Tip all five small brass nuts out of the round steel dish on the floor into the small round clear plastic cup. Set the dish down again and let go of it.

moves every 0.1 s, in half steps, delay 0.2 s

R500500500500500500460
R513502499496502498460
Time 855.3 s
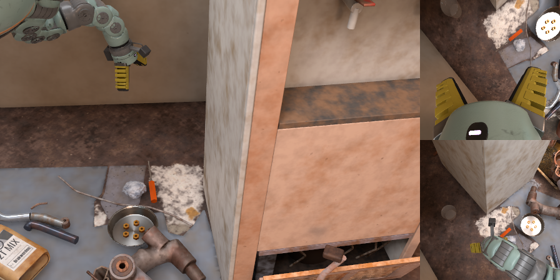C544 R451724551526597499467508406087e400671533

R531504498491504493460
R551506493488506491500
R567506483484508489500
R578508470481512488460
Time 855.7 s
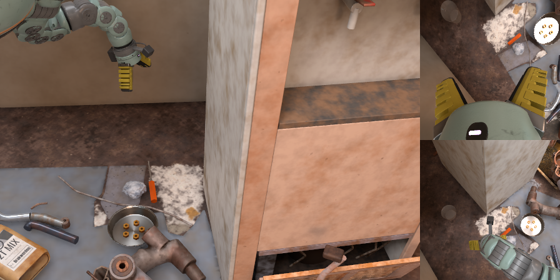C544 R455725550528596495465505406086e402672534

R580512455478516490460e560522518
R575512439476520491460e563520511
R566512428475520494460e562518498
R554512419476520498460e558516488
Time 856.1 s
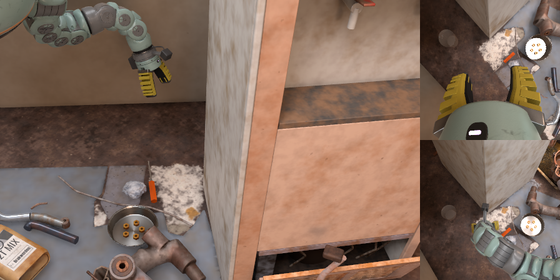C544 R472727543534591477456494411058e414677538

R540512411475522501500e553516483
R525512406476524503500e545514478
R513512404477524504500
R495512403477524509500
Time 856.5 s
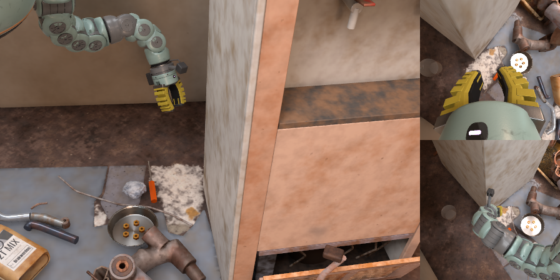C544 R483730524530584455442478422024e427681536

R479512403478524511500
R470510411479524512500
R461508423480522514500
R459506438485520514500
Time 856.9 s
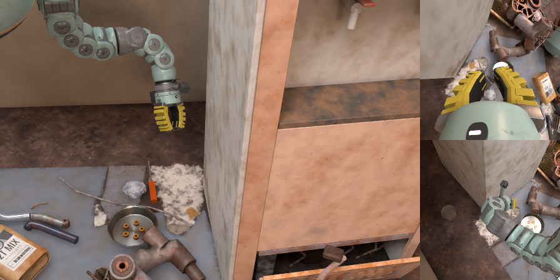C544 R482733503514577437431463438016e434683530

R458504453487516513500
R462502467489512513500
R467500476493510511500
R477500486495506508500e497502502
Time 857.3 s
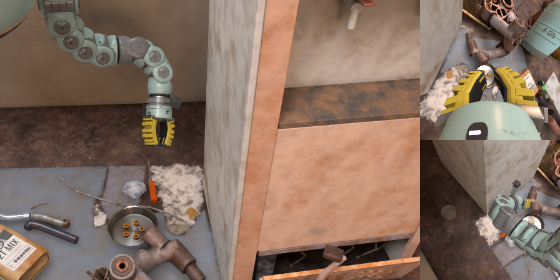C544 R473734490498570428428449453016e435685524

hold
hold
hold
hold
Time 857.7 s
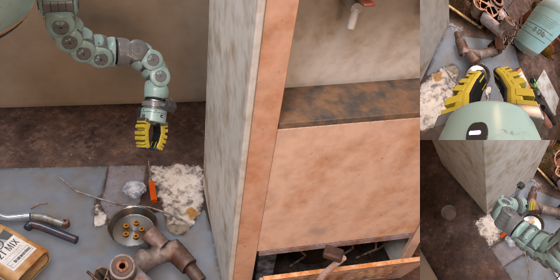C544 R469734487492567426429444457016e434685524

R500502500
R500506500e500506500
R500516500e500516500
R500526500e500528500
R500534500e500536500
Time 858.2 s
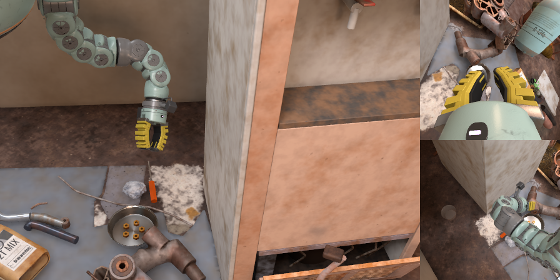C544 R469735487492567426429444457016e434686524

R500544500e500542500
R500552500e503544501
R500550500e503544501
R500544500e500542500
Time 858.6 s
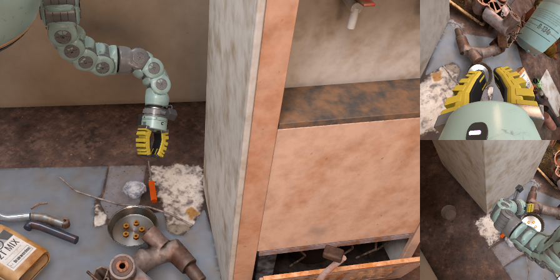C544 R469743487492567426429444457016e434693524

R500542500e500542500
R500542500e500542500
R500542500e500542500
R500540500e500542500
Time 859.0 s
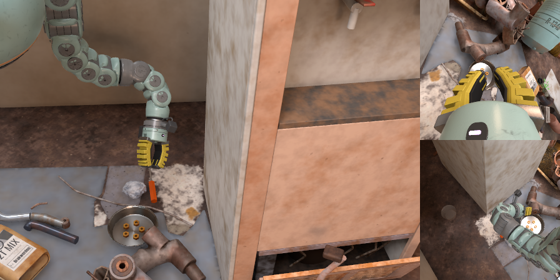C544 R469753487492567426429444457016e435702524

R500540500e500542500
R500542500e500542500
R500540500e500542500
R500540500e500542500
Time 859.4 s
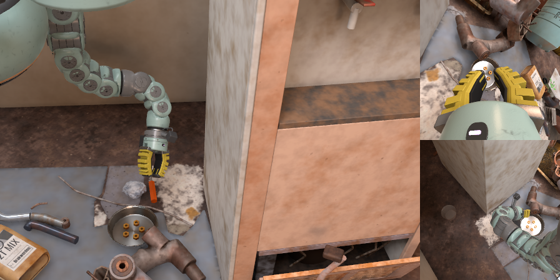C544 R469762487492567426429444457016e435712524

R500542500e500542500
R500542500e500542500
R500540500e500542500
R500540500e500542500
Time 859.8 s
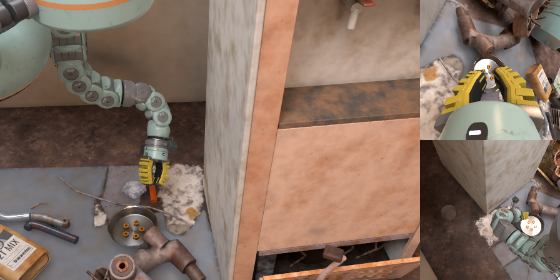C544 R469771487492567426429444457016e435721524

R500542500e500542500
R500542500e500542500
R500540500e500542500
R500538500e500542500
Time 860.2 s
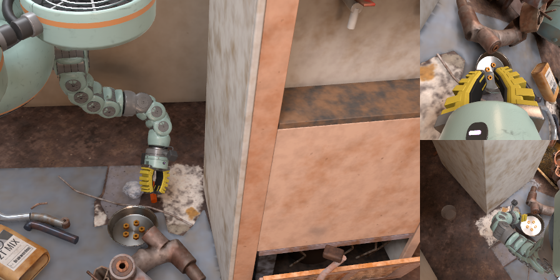C544 R469780487492567426429444457016e435730524

R500534500e497540499
R500524500e497532499
R500514500e499518498
hold
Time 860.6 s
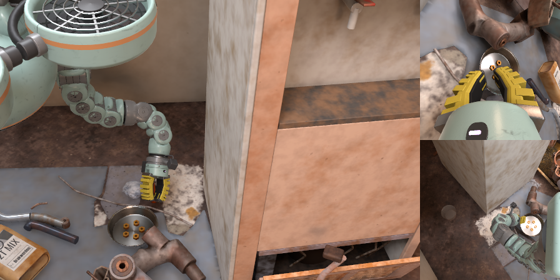C544 R469789487492567426429444457016e434739524

hold
hold
hold
hold
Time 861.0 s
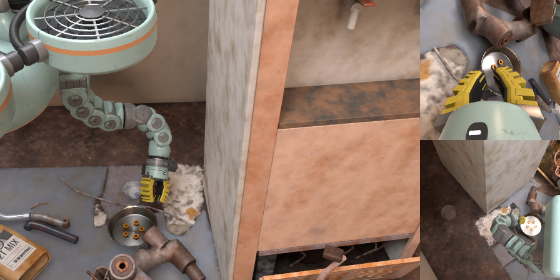C544 R469790487492567426429444457016e434741524

hold
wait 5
R499512498
R498524497
R496532498
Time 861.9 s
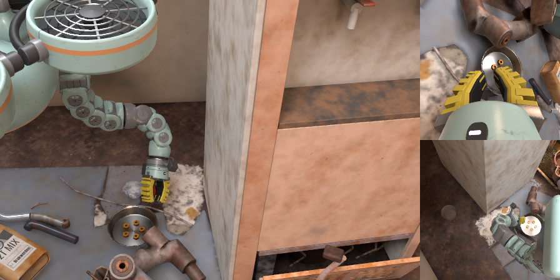C544 R469790487492567426429444457016e434741524

R495534496499502498500
R494536494
R494532494
R492528495
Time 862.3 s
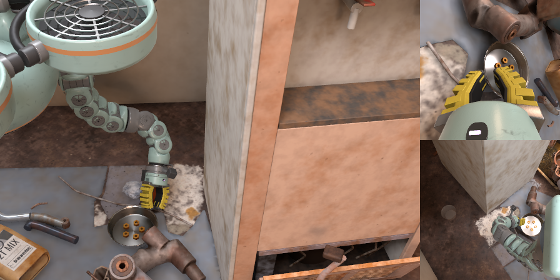C544 R468798486492567426428444458016e436742524

R495524496
R495520496
R496514498502498499484
R496510498
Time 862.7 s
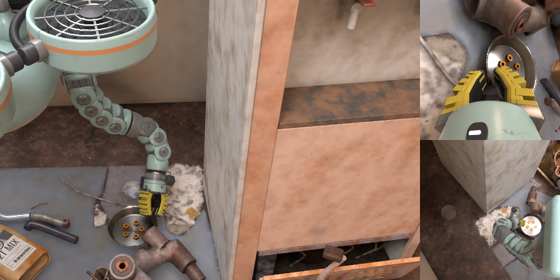C544 R467804485491567426428444458016e438744524

R496508498500500500500
hold
hold
hold
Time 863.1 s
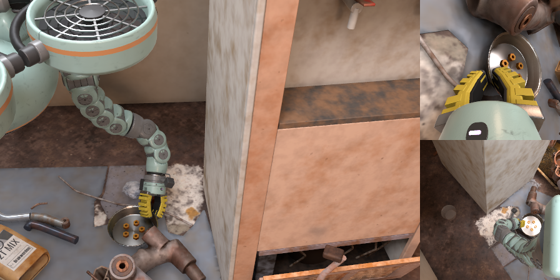C544 R467805485492567426428445458008e438744523

hold
hold
R498502501
hold
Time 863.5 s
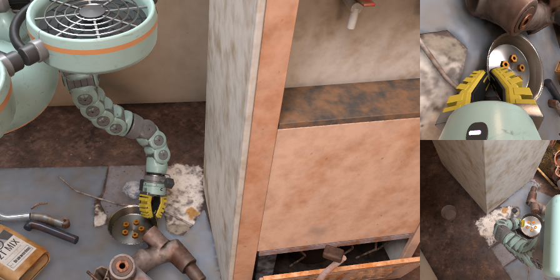C544 R467805485492567426428445458001e438744523

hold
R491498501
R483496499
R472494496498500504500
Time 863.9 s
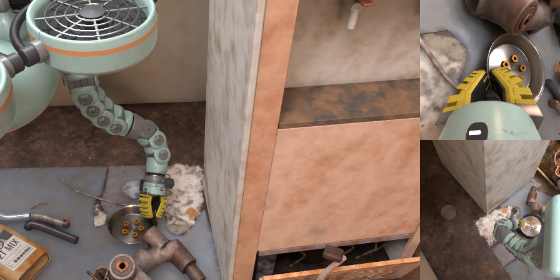C544 R467805485492567426428445458001e438744523

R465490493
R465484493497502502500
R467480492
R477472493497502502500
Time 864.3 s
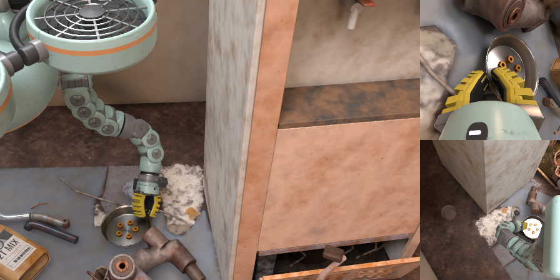C544 R461804484492567426428444458011e433744522

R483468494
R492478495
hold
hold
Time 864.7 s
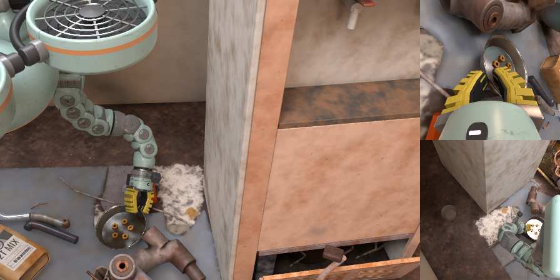C544 R456798483490566425429443460012e426743521

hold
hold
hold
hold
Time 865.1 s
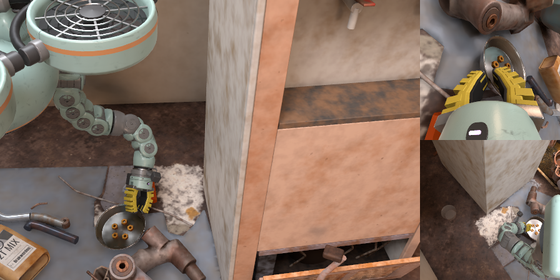C544 R457798483490565425429443460010e425743521

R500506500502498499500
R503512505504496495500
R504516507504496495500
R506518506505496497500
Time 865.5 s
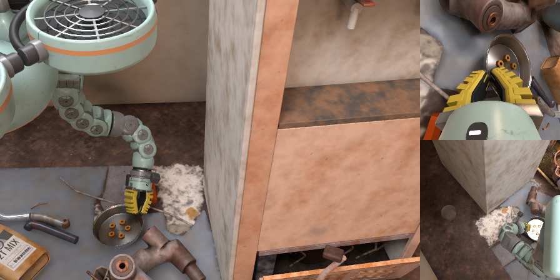C544 R456799483492567426428444458002e425743520

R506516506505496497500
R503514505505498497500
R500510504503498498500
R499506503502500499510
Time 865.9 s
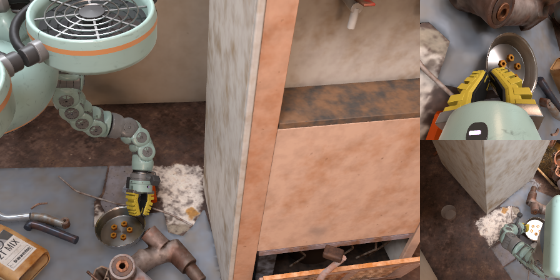C544 R458803484496570428428448454001e424744520

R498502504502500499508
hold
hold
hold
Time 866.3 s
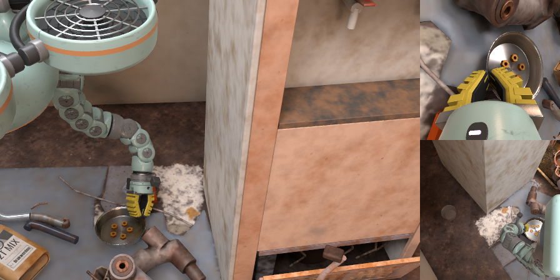C544 R458803484497571429428450452001e424744520

hold
hold
hold
hold
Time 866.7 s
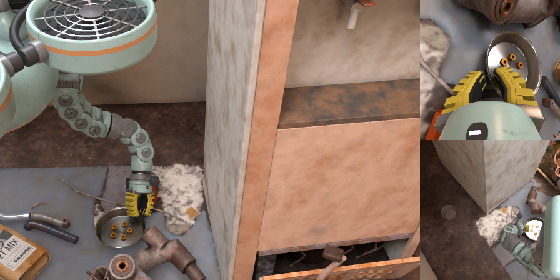C544 R457804485497571429428450452016e424744520

hold
R499504498505496497500e489500502
R500508496510492494500
R499510494513492490500
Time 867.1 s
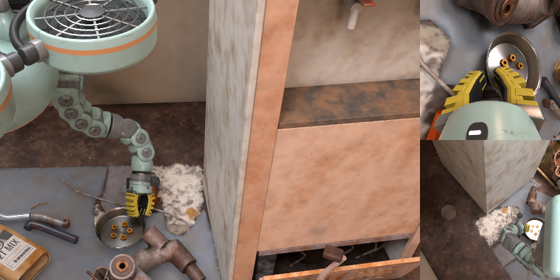C544 R458804484498571430428450452016e424744520

R500510493511492491500
R503506493509494492500
R502502496506496494484
R500504500
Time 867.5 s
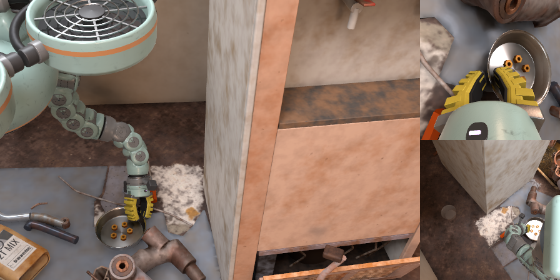C544 R458806483506576436428458444016e419744518

R498506501
hold
hold
hold
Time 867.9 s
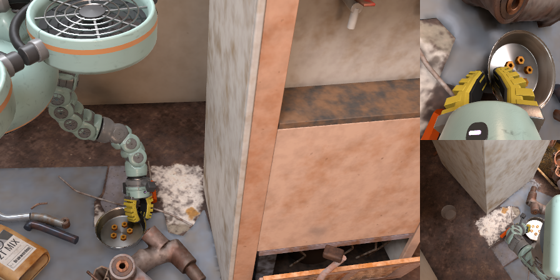C544 R458806483509577437428461442013e418744517

hold
hold
hold
hold
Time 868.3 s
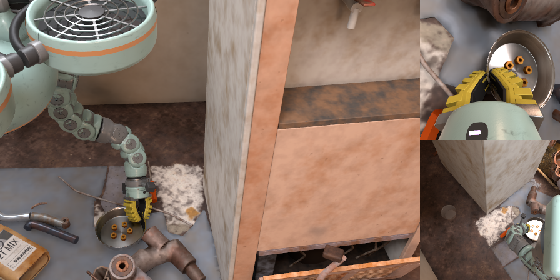C544 R458806482508577437428461442002e418744517

R500500500492506507500
R500496500483512515500
R499490503480516517500
R499484503480514514500
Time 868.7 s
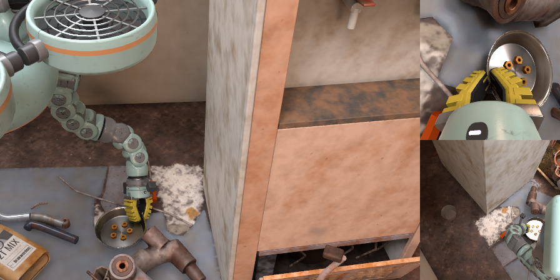C544 R458806482504575434428456446001e419744517

R498476501483510510500
R498472501490506506500
R497472502
R498476501
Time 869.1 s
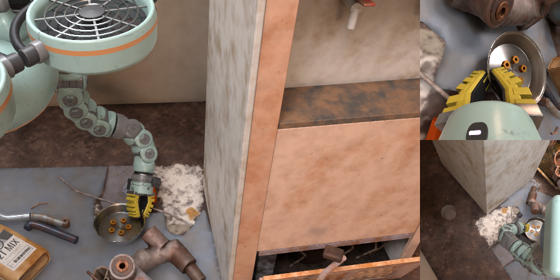C544 R457802483491566426428444459001e427744521

R500486500
R500494500
R500498500499500503500
hold
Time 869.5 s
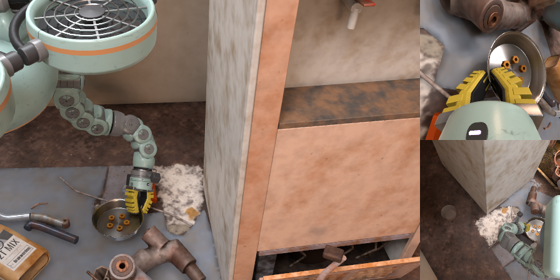C544 R457799483491566425428444459001e425743521

hold
R503484510507500496500
R506466522514502489500
R514456538521502485500
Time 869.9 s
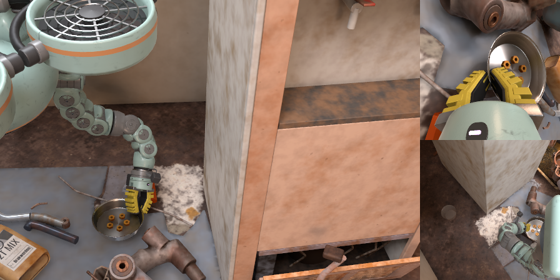C544 R457798483491567426428444459001e425743521

R523454558525500483500e482478520
R533452576526500482500e493478532
R545452587526500482500e508478537
R554456591523500484500e523480542
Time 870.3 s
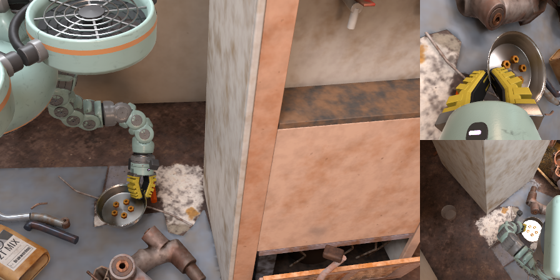C544 R460789493499579439422461451001e420739523

R556464590521502485500e529478557
R558468589520502486500e533474571
R559470591519500489500e538470571
R563472590517500490500e544472558
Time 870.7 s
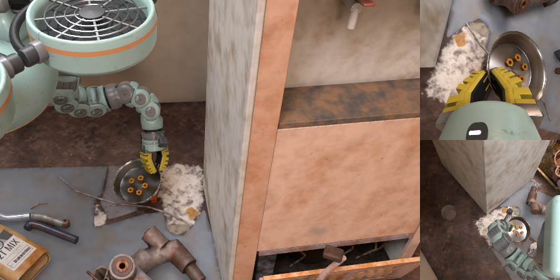C544 R470780512509589454418481447001e423735532

R564474588515502491500e547476547
R568474583516502488500e549476543
R571474581516500488500e550474540
R572478578515500491500e554472535
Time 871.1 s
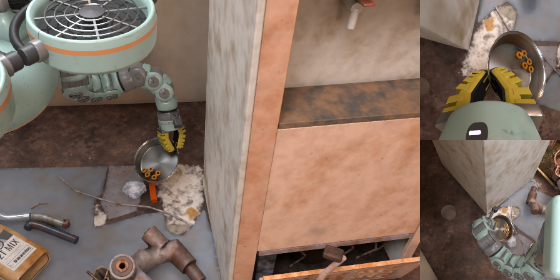C544 R483774532516593466416494446001e433729545

R575476579514502489500
R577478578516502488500
R580480576517502490500
R582480572517502490500
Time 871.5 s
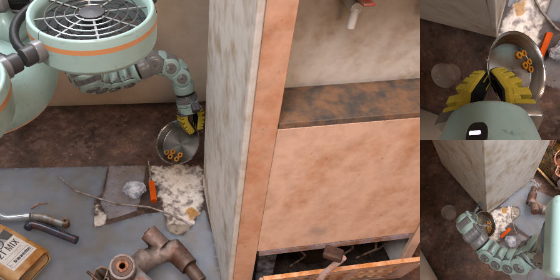C544 R499769549524594476416508447001e444723553

R585480568518502487500
R587480567520502486500
R586482563518502487500
R582484556518500487500e574470495
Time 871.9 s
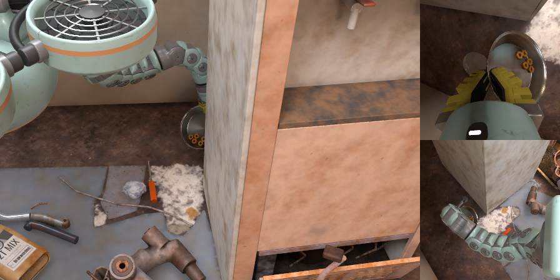C544 R517766564533594487416522450001e459717556

R577488547516500488500e568468497
R570484542518502487500e556464499
R566476537523504484500e544466499
R559472532525502480500e531476493
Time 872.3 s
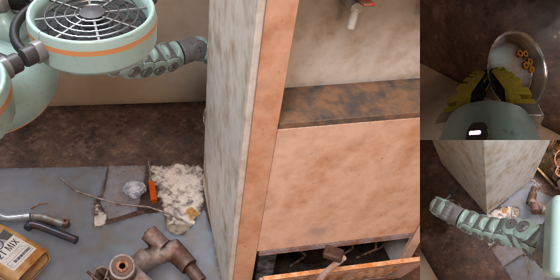C544 R534763575541591498419536454001e475710556

R547472523524502481500
R531478517519500484500
R522486510513500487500
R511494507511500491500
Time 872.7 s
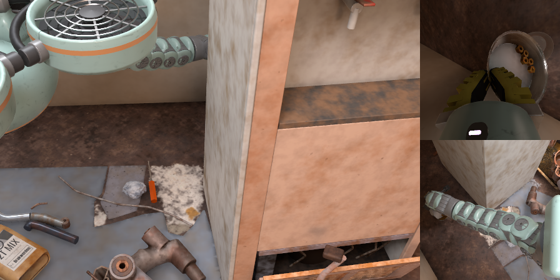C544 R545758582553584512424554463001e483704555

R506496506
R502498503
hold
hold
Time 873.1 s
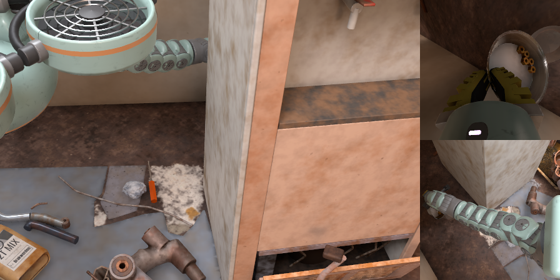C544 R547757583558580517427560466001e482706554

hold
hold
R501498502
hold
R504498502
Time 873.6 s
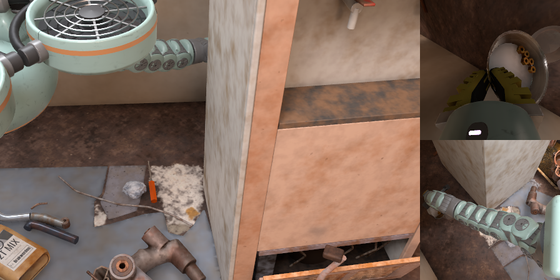C544 R548757583558580517427560466001e483705554

hold
hold
hold
hold
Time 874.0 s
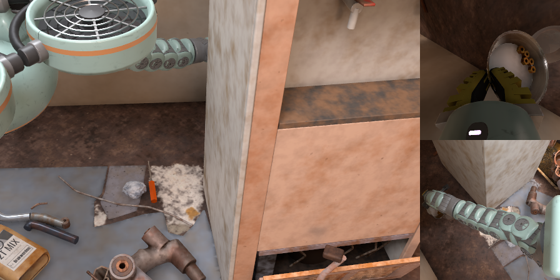C544 R548757583558580517427560466001e483705554

Re502494496
Re507488496
R503498501502500499500e505488492
R504504500509502495500e499504487
R506518494513502490500
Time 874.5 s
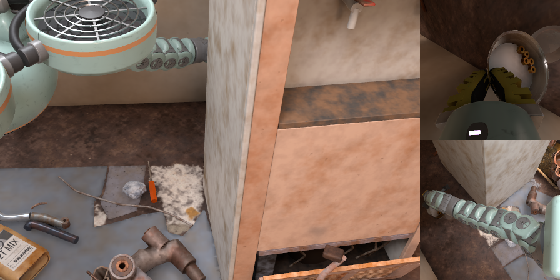C544 R548757583558580517427560466001e484704553

R499528487520500486500
R490526480524500481500
R483518475524502478500
R481510476522502478500
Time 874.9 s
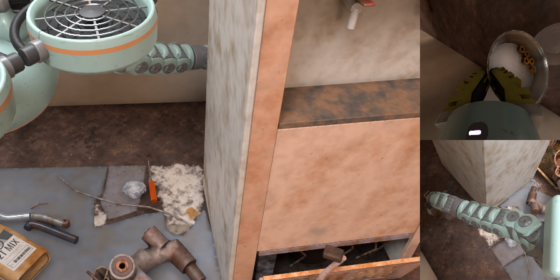C544 R549760582563574524431567472001e482709549

R485502483520502479500
R491498489518500480500
R494498490517500481500
R493500488517502481500
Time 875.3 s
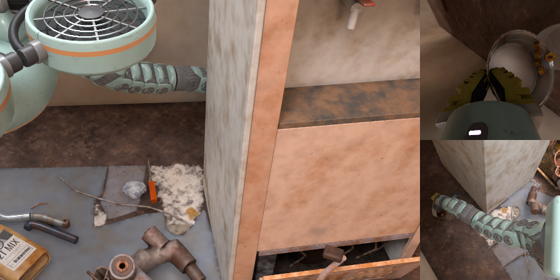C544 R544764576574559534443581485000e470721543

R493496488517502481500
R492498491517500481500
R492498491517500481500e516502456
R490502487515500482500e509508464
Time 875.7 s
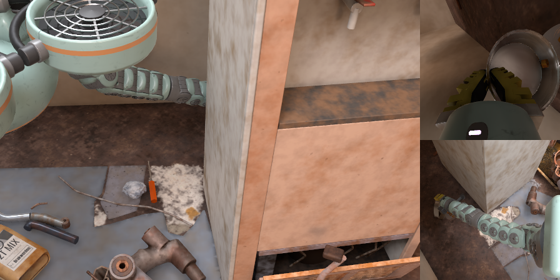C544 R543764574582543539455589496000e466723538

R490500487515502482500e508510474
R490500487515502482500
R490500487514502485500
R490502492513500487500
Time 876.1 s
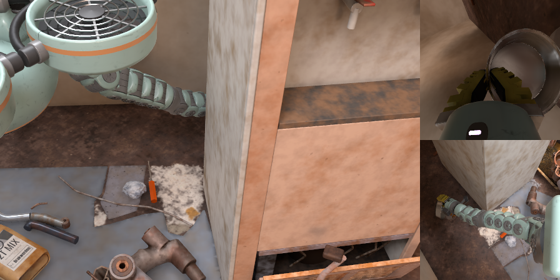C544 R540764571587527542468594507000e468724530

R495500496508500490500
hold
hold
R503498501
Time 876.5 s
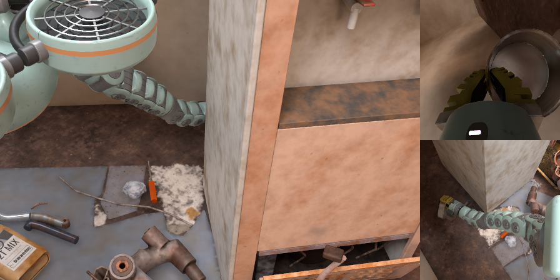C544 R538764568589514543477596515000e469727528

R503498501
R505500504497500507500
R509500511489498513500
R514498520483498519500
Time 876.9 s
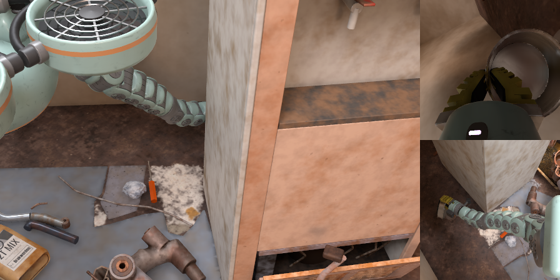C544 R538764569589514543477596515000e468728528

R518498522482498525500
R515496521484496524500
R514494515485498518500
R509500511487498517500
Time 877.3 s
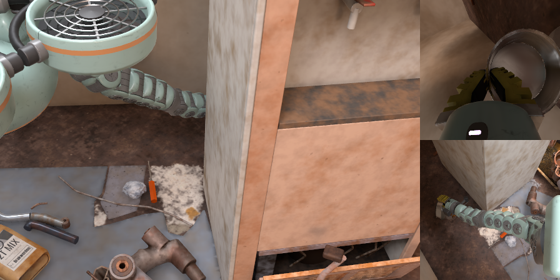C544 R541765572585531542464593504000e468724531

R507502512487498517500
R512500512487500517500
R514494515484500516500
R518488519484500516500
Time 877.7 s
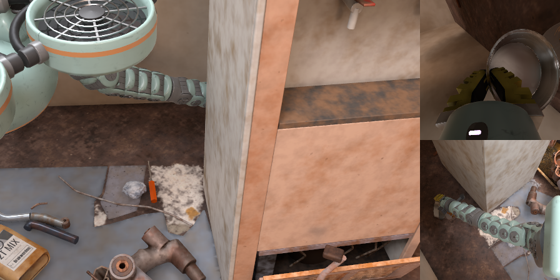C544 R543765575579547539452587493000e467723539

R521490523482500520500
R523486526478500525500
R517474525474500527500
R511464522474500527500
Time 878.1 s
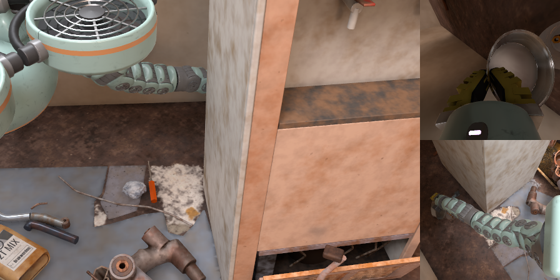C544 R546763579572561533441579483000e472720545

R491478505472500528500
R471498490472498528500
R451518476471498526500
R438526467472498524500
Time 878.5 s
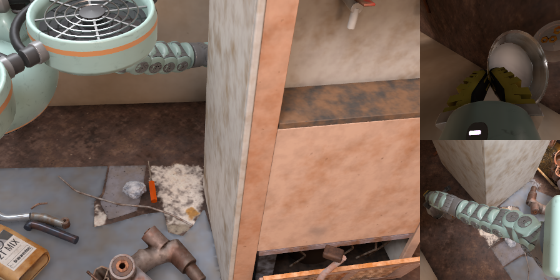C544 R548758583558579518427561469001e483705552

R431524462475496520500e461520497
R426516462480496517500e449522496
R432506459485498514500e435528504
R430508453485498514500
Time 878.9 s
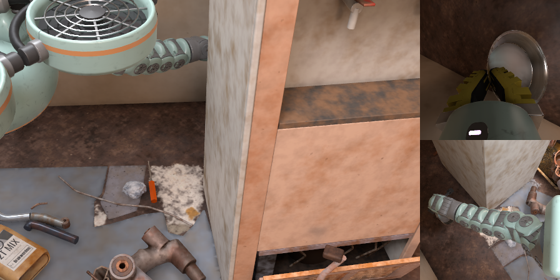C544 R536762576544590502419540457001e479706553

R427512448484498512500
R421514442482498513500
R415516436480498514500
R416518429482498513500
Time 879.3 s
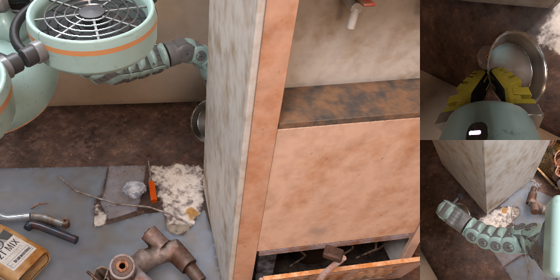C544 R520764567536593493417528452001e463712556

R417520426482498513500
R420520424482498513500
R423518422481498511500e441518491
R425520421482498513500e445516486
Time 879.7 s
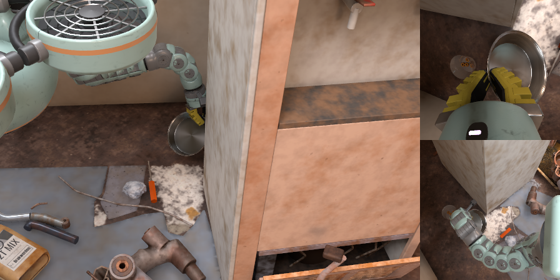C544 R503768553527595482416514448001e447717557

R427522420482498513500e449520481
R431522415481498511500e451522476
R431524415482498513500e453522472
R434522413484498512500e458522469
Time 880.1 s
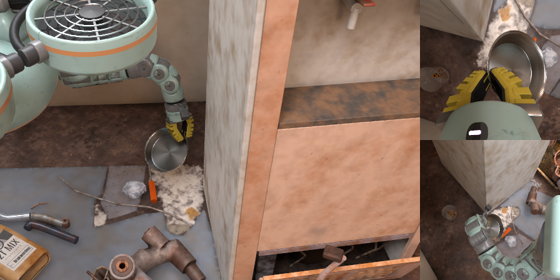C544 R487772537520594472416502446001e435721555

R437524414482498513500e462524467
R443526413481500511500e467526464
R445528412482500513500e471528464
R447530411480498514500e475532462
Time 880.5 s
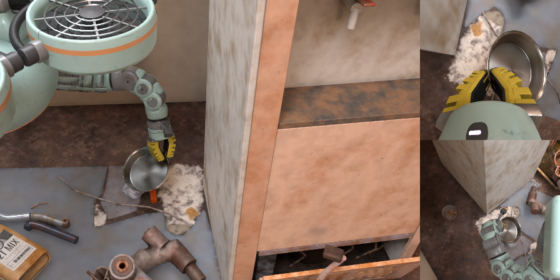C544 R473778519513591461417488445001e425726548

R452532412480498514500e481532460
R460536414479498515500e490534459
R468538419479500515500e499534459
R476540433479500515500
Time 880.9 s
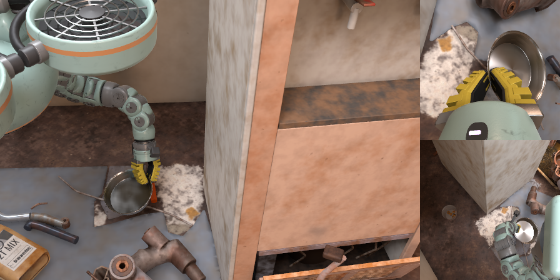C544 R462785499506586449419474447001e420733540

R486538445479500515500
R496534465480500514500
R504528484484500512500
R504516495
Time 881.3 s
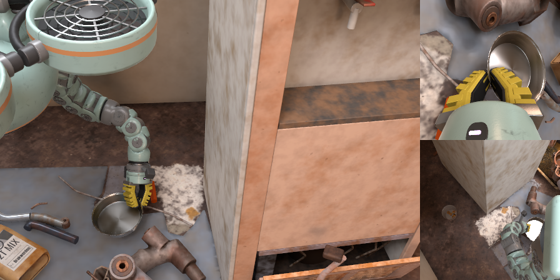C544 R456794484497577436423457452001e421740531

R503504501497500502500
hold
R498498501
R500498500
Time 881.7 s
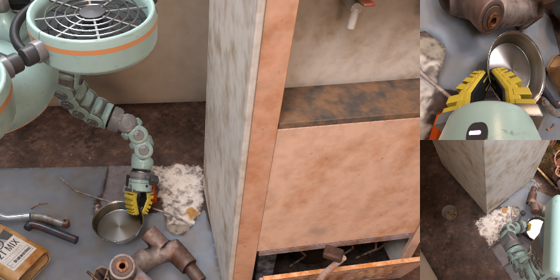C544 R457798481493572431425450456001e424742529

R504510500
R508522502499500503500
R508526502501500502500
R505526501503500501500
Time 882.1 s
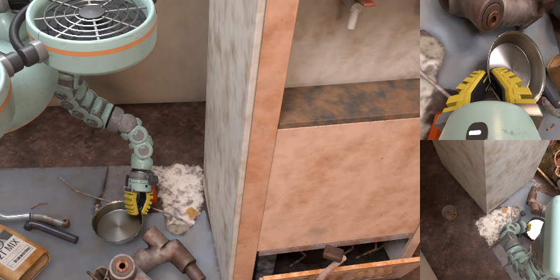C544 R457799482493572430426450456001e425742529

R502520499508496498500
R502512499510492494500
R498508501509492492500
R498506501508494493500
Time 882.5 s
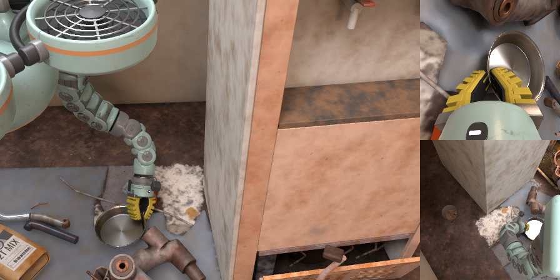C544 R458805482494574433426452453001e427744527

R498504501
hold
hold
R498504501502500499510
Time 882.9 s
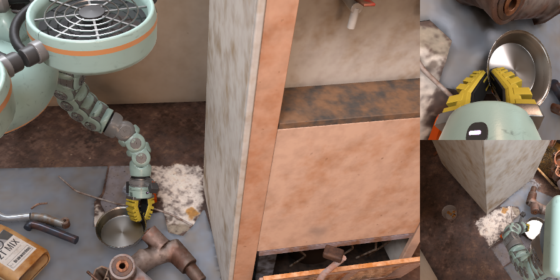C544 R458806482501577436426458448001e424744526

R498504501502500499508
hold
hold
hold
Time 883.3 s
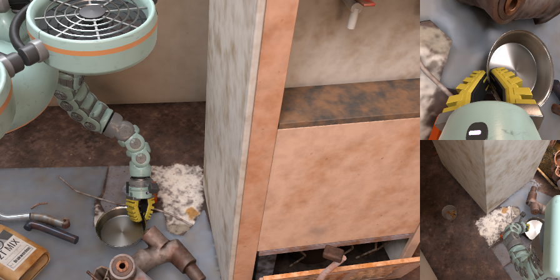C544 R459806482502577437426459447001e424744526

hold
R502498503
R505486504
R507470508498500501540e501490518
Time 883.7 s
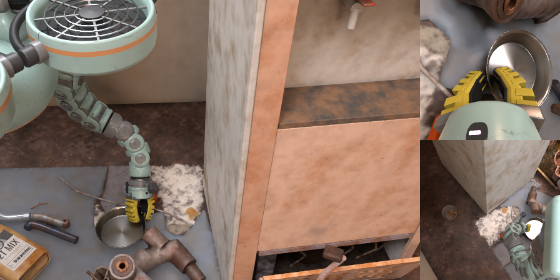C544 R458806481502577437426459447015e424744526

R509458511494500501540
R511446514490500499540
R512438521487500498540
R509434523484502500540
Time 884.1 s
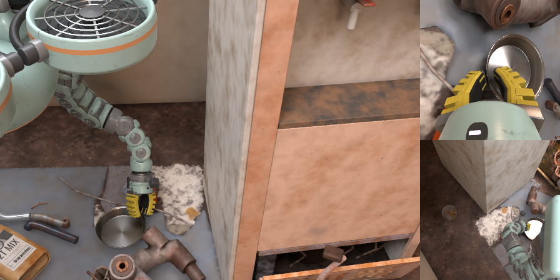C544 R459800483501577436426457448016e423742529

R505438525484502500540
R505442525486500499540
R501450525489500502540
R502456522491500501537e498484524
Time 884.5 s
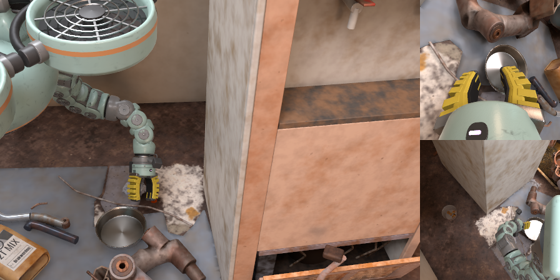C544 R461786488502570429425454453041e421738535

R501466521
R500476516
R501488506498500501500
hold
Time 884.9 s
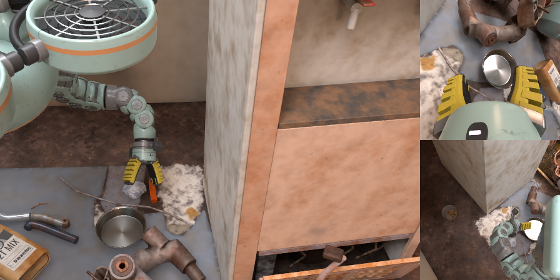C544 R461777493502566425425451455075e420735539

hold
hold
R498500501
hold
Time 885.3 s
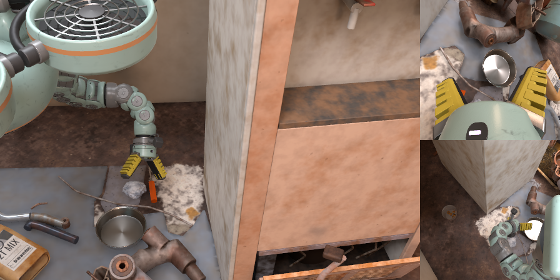C544 R462776494501566425426450455087e420734540

hold
hold
hold
hold
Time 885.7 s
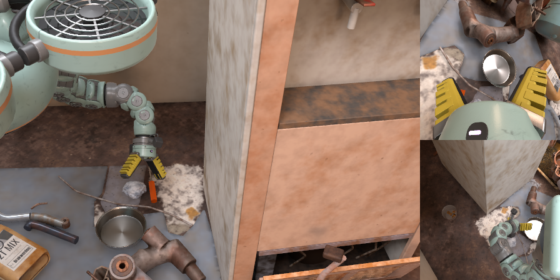C544 R461776494501566425426450455087e420734540

hold
hold
hold
hold
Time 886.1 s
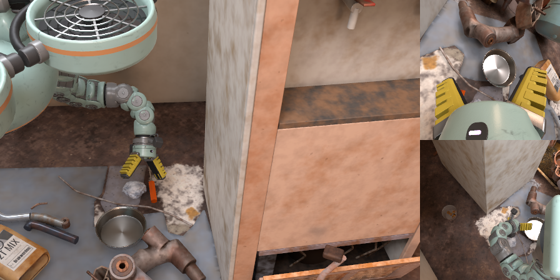C544 R461776494501566424426450456087e420734540

hold
hold
hold
hold
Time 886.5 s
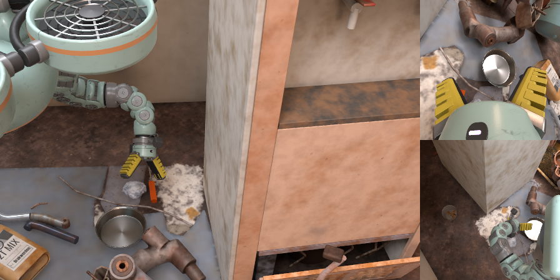C544 R461776494501566424426450455087e420734540

done
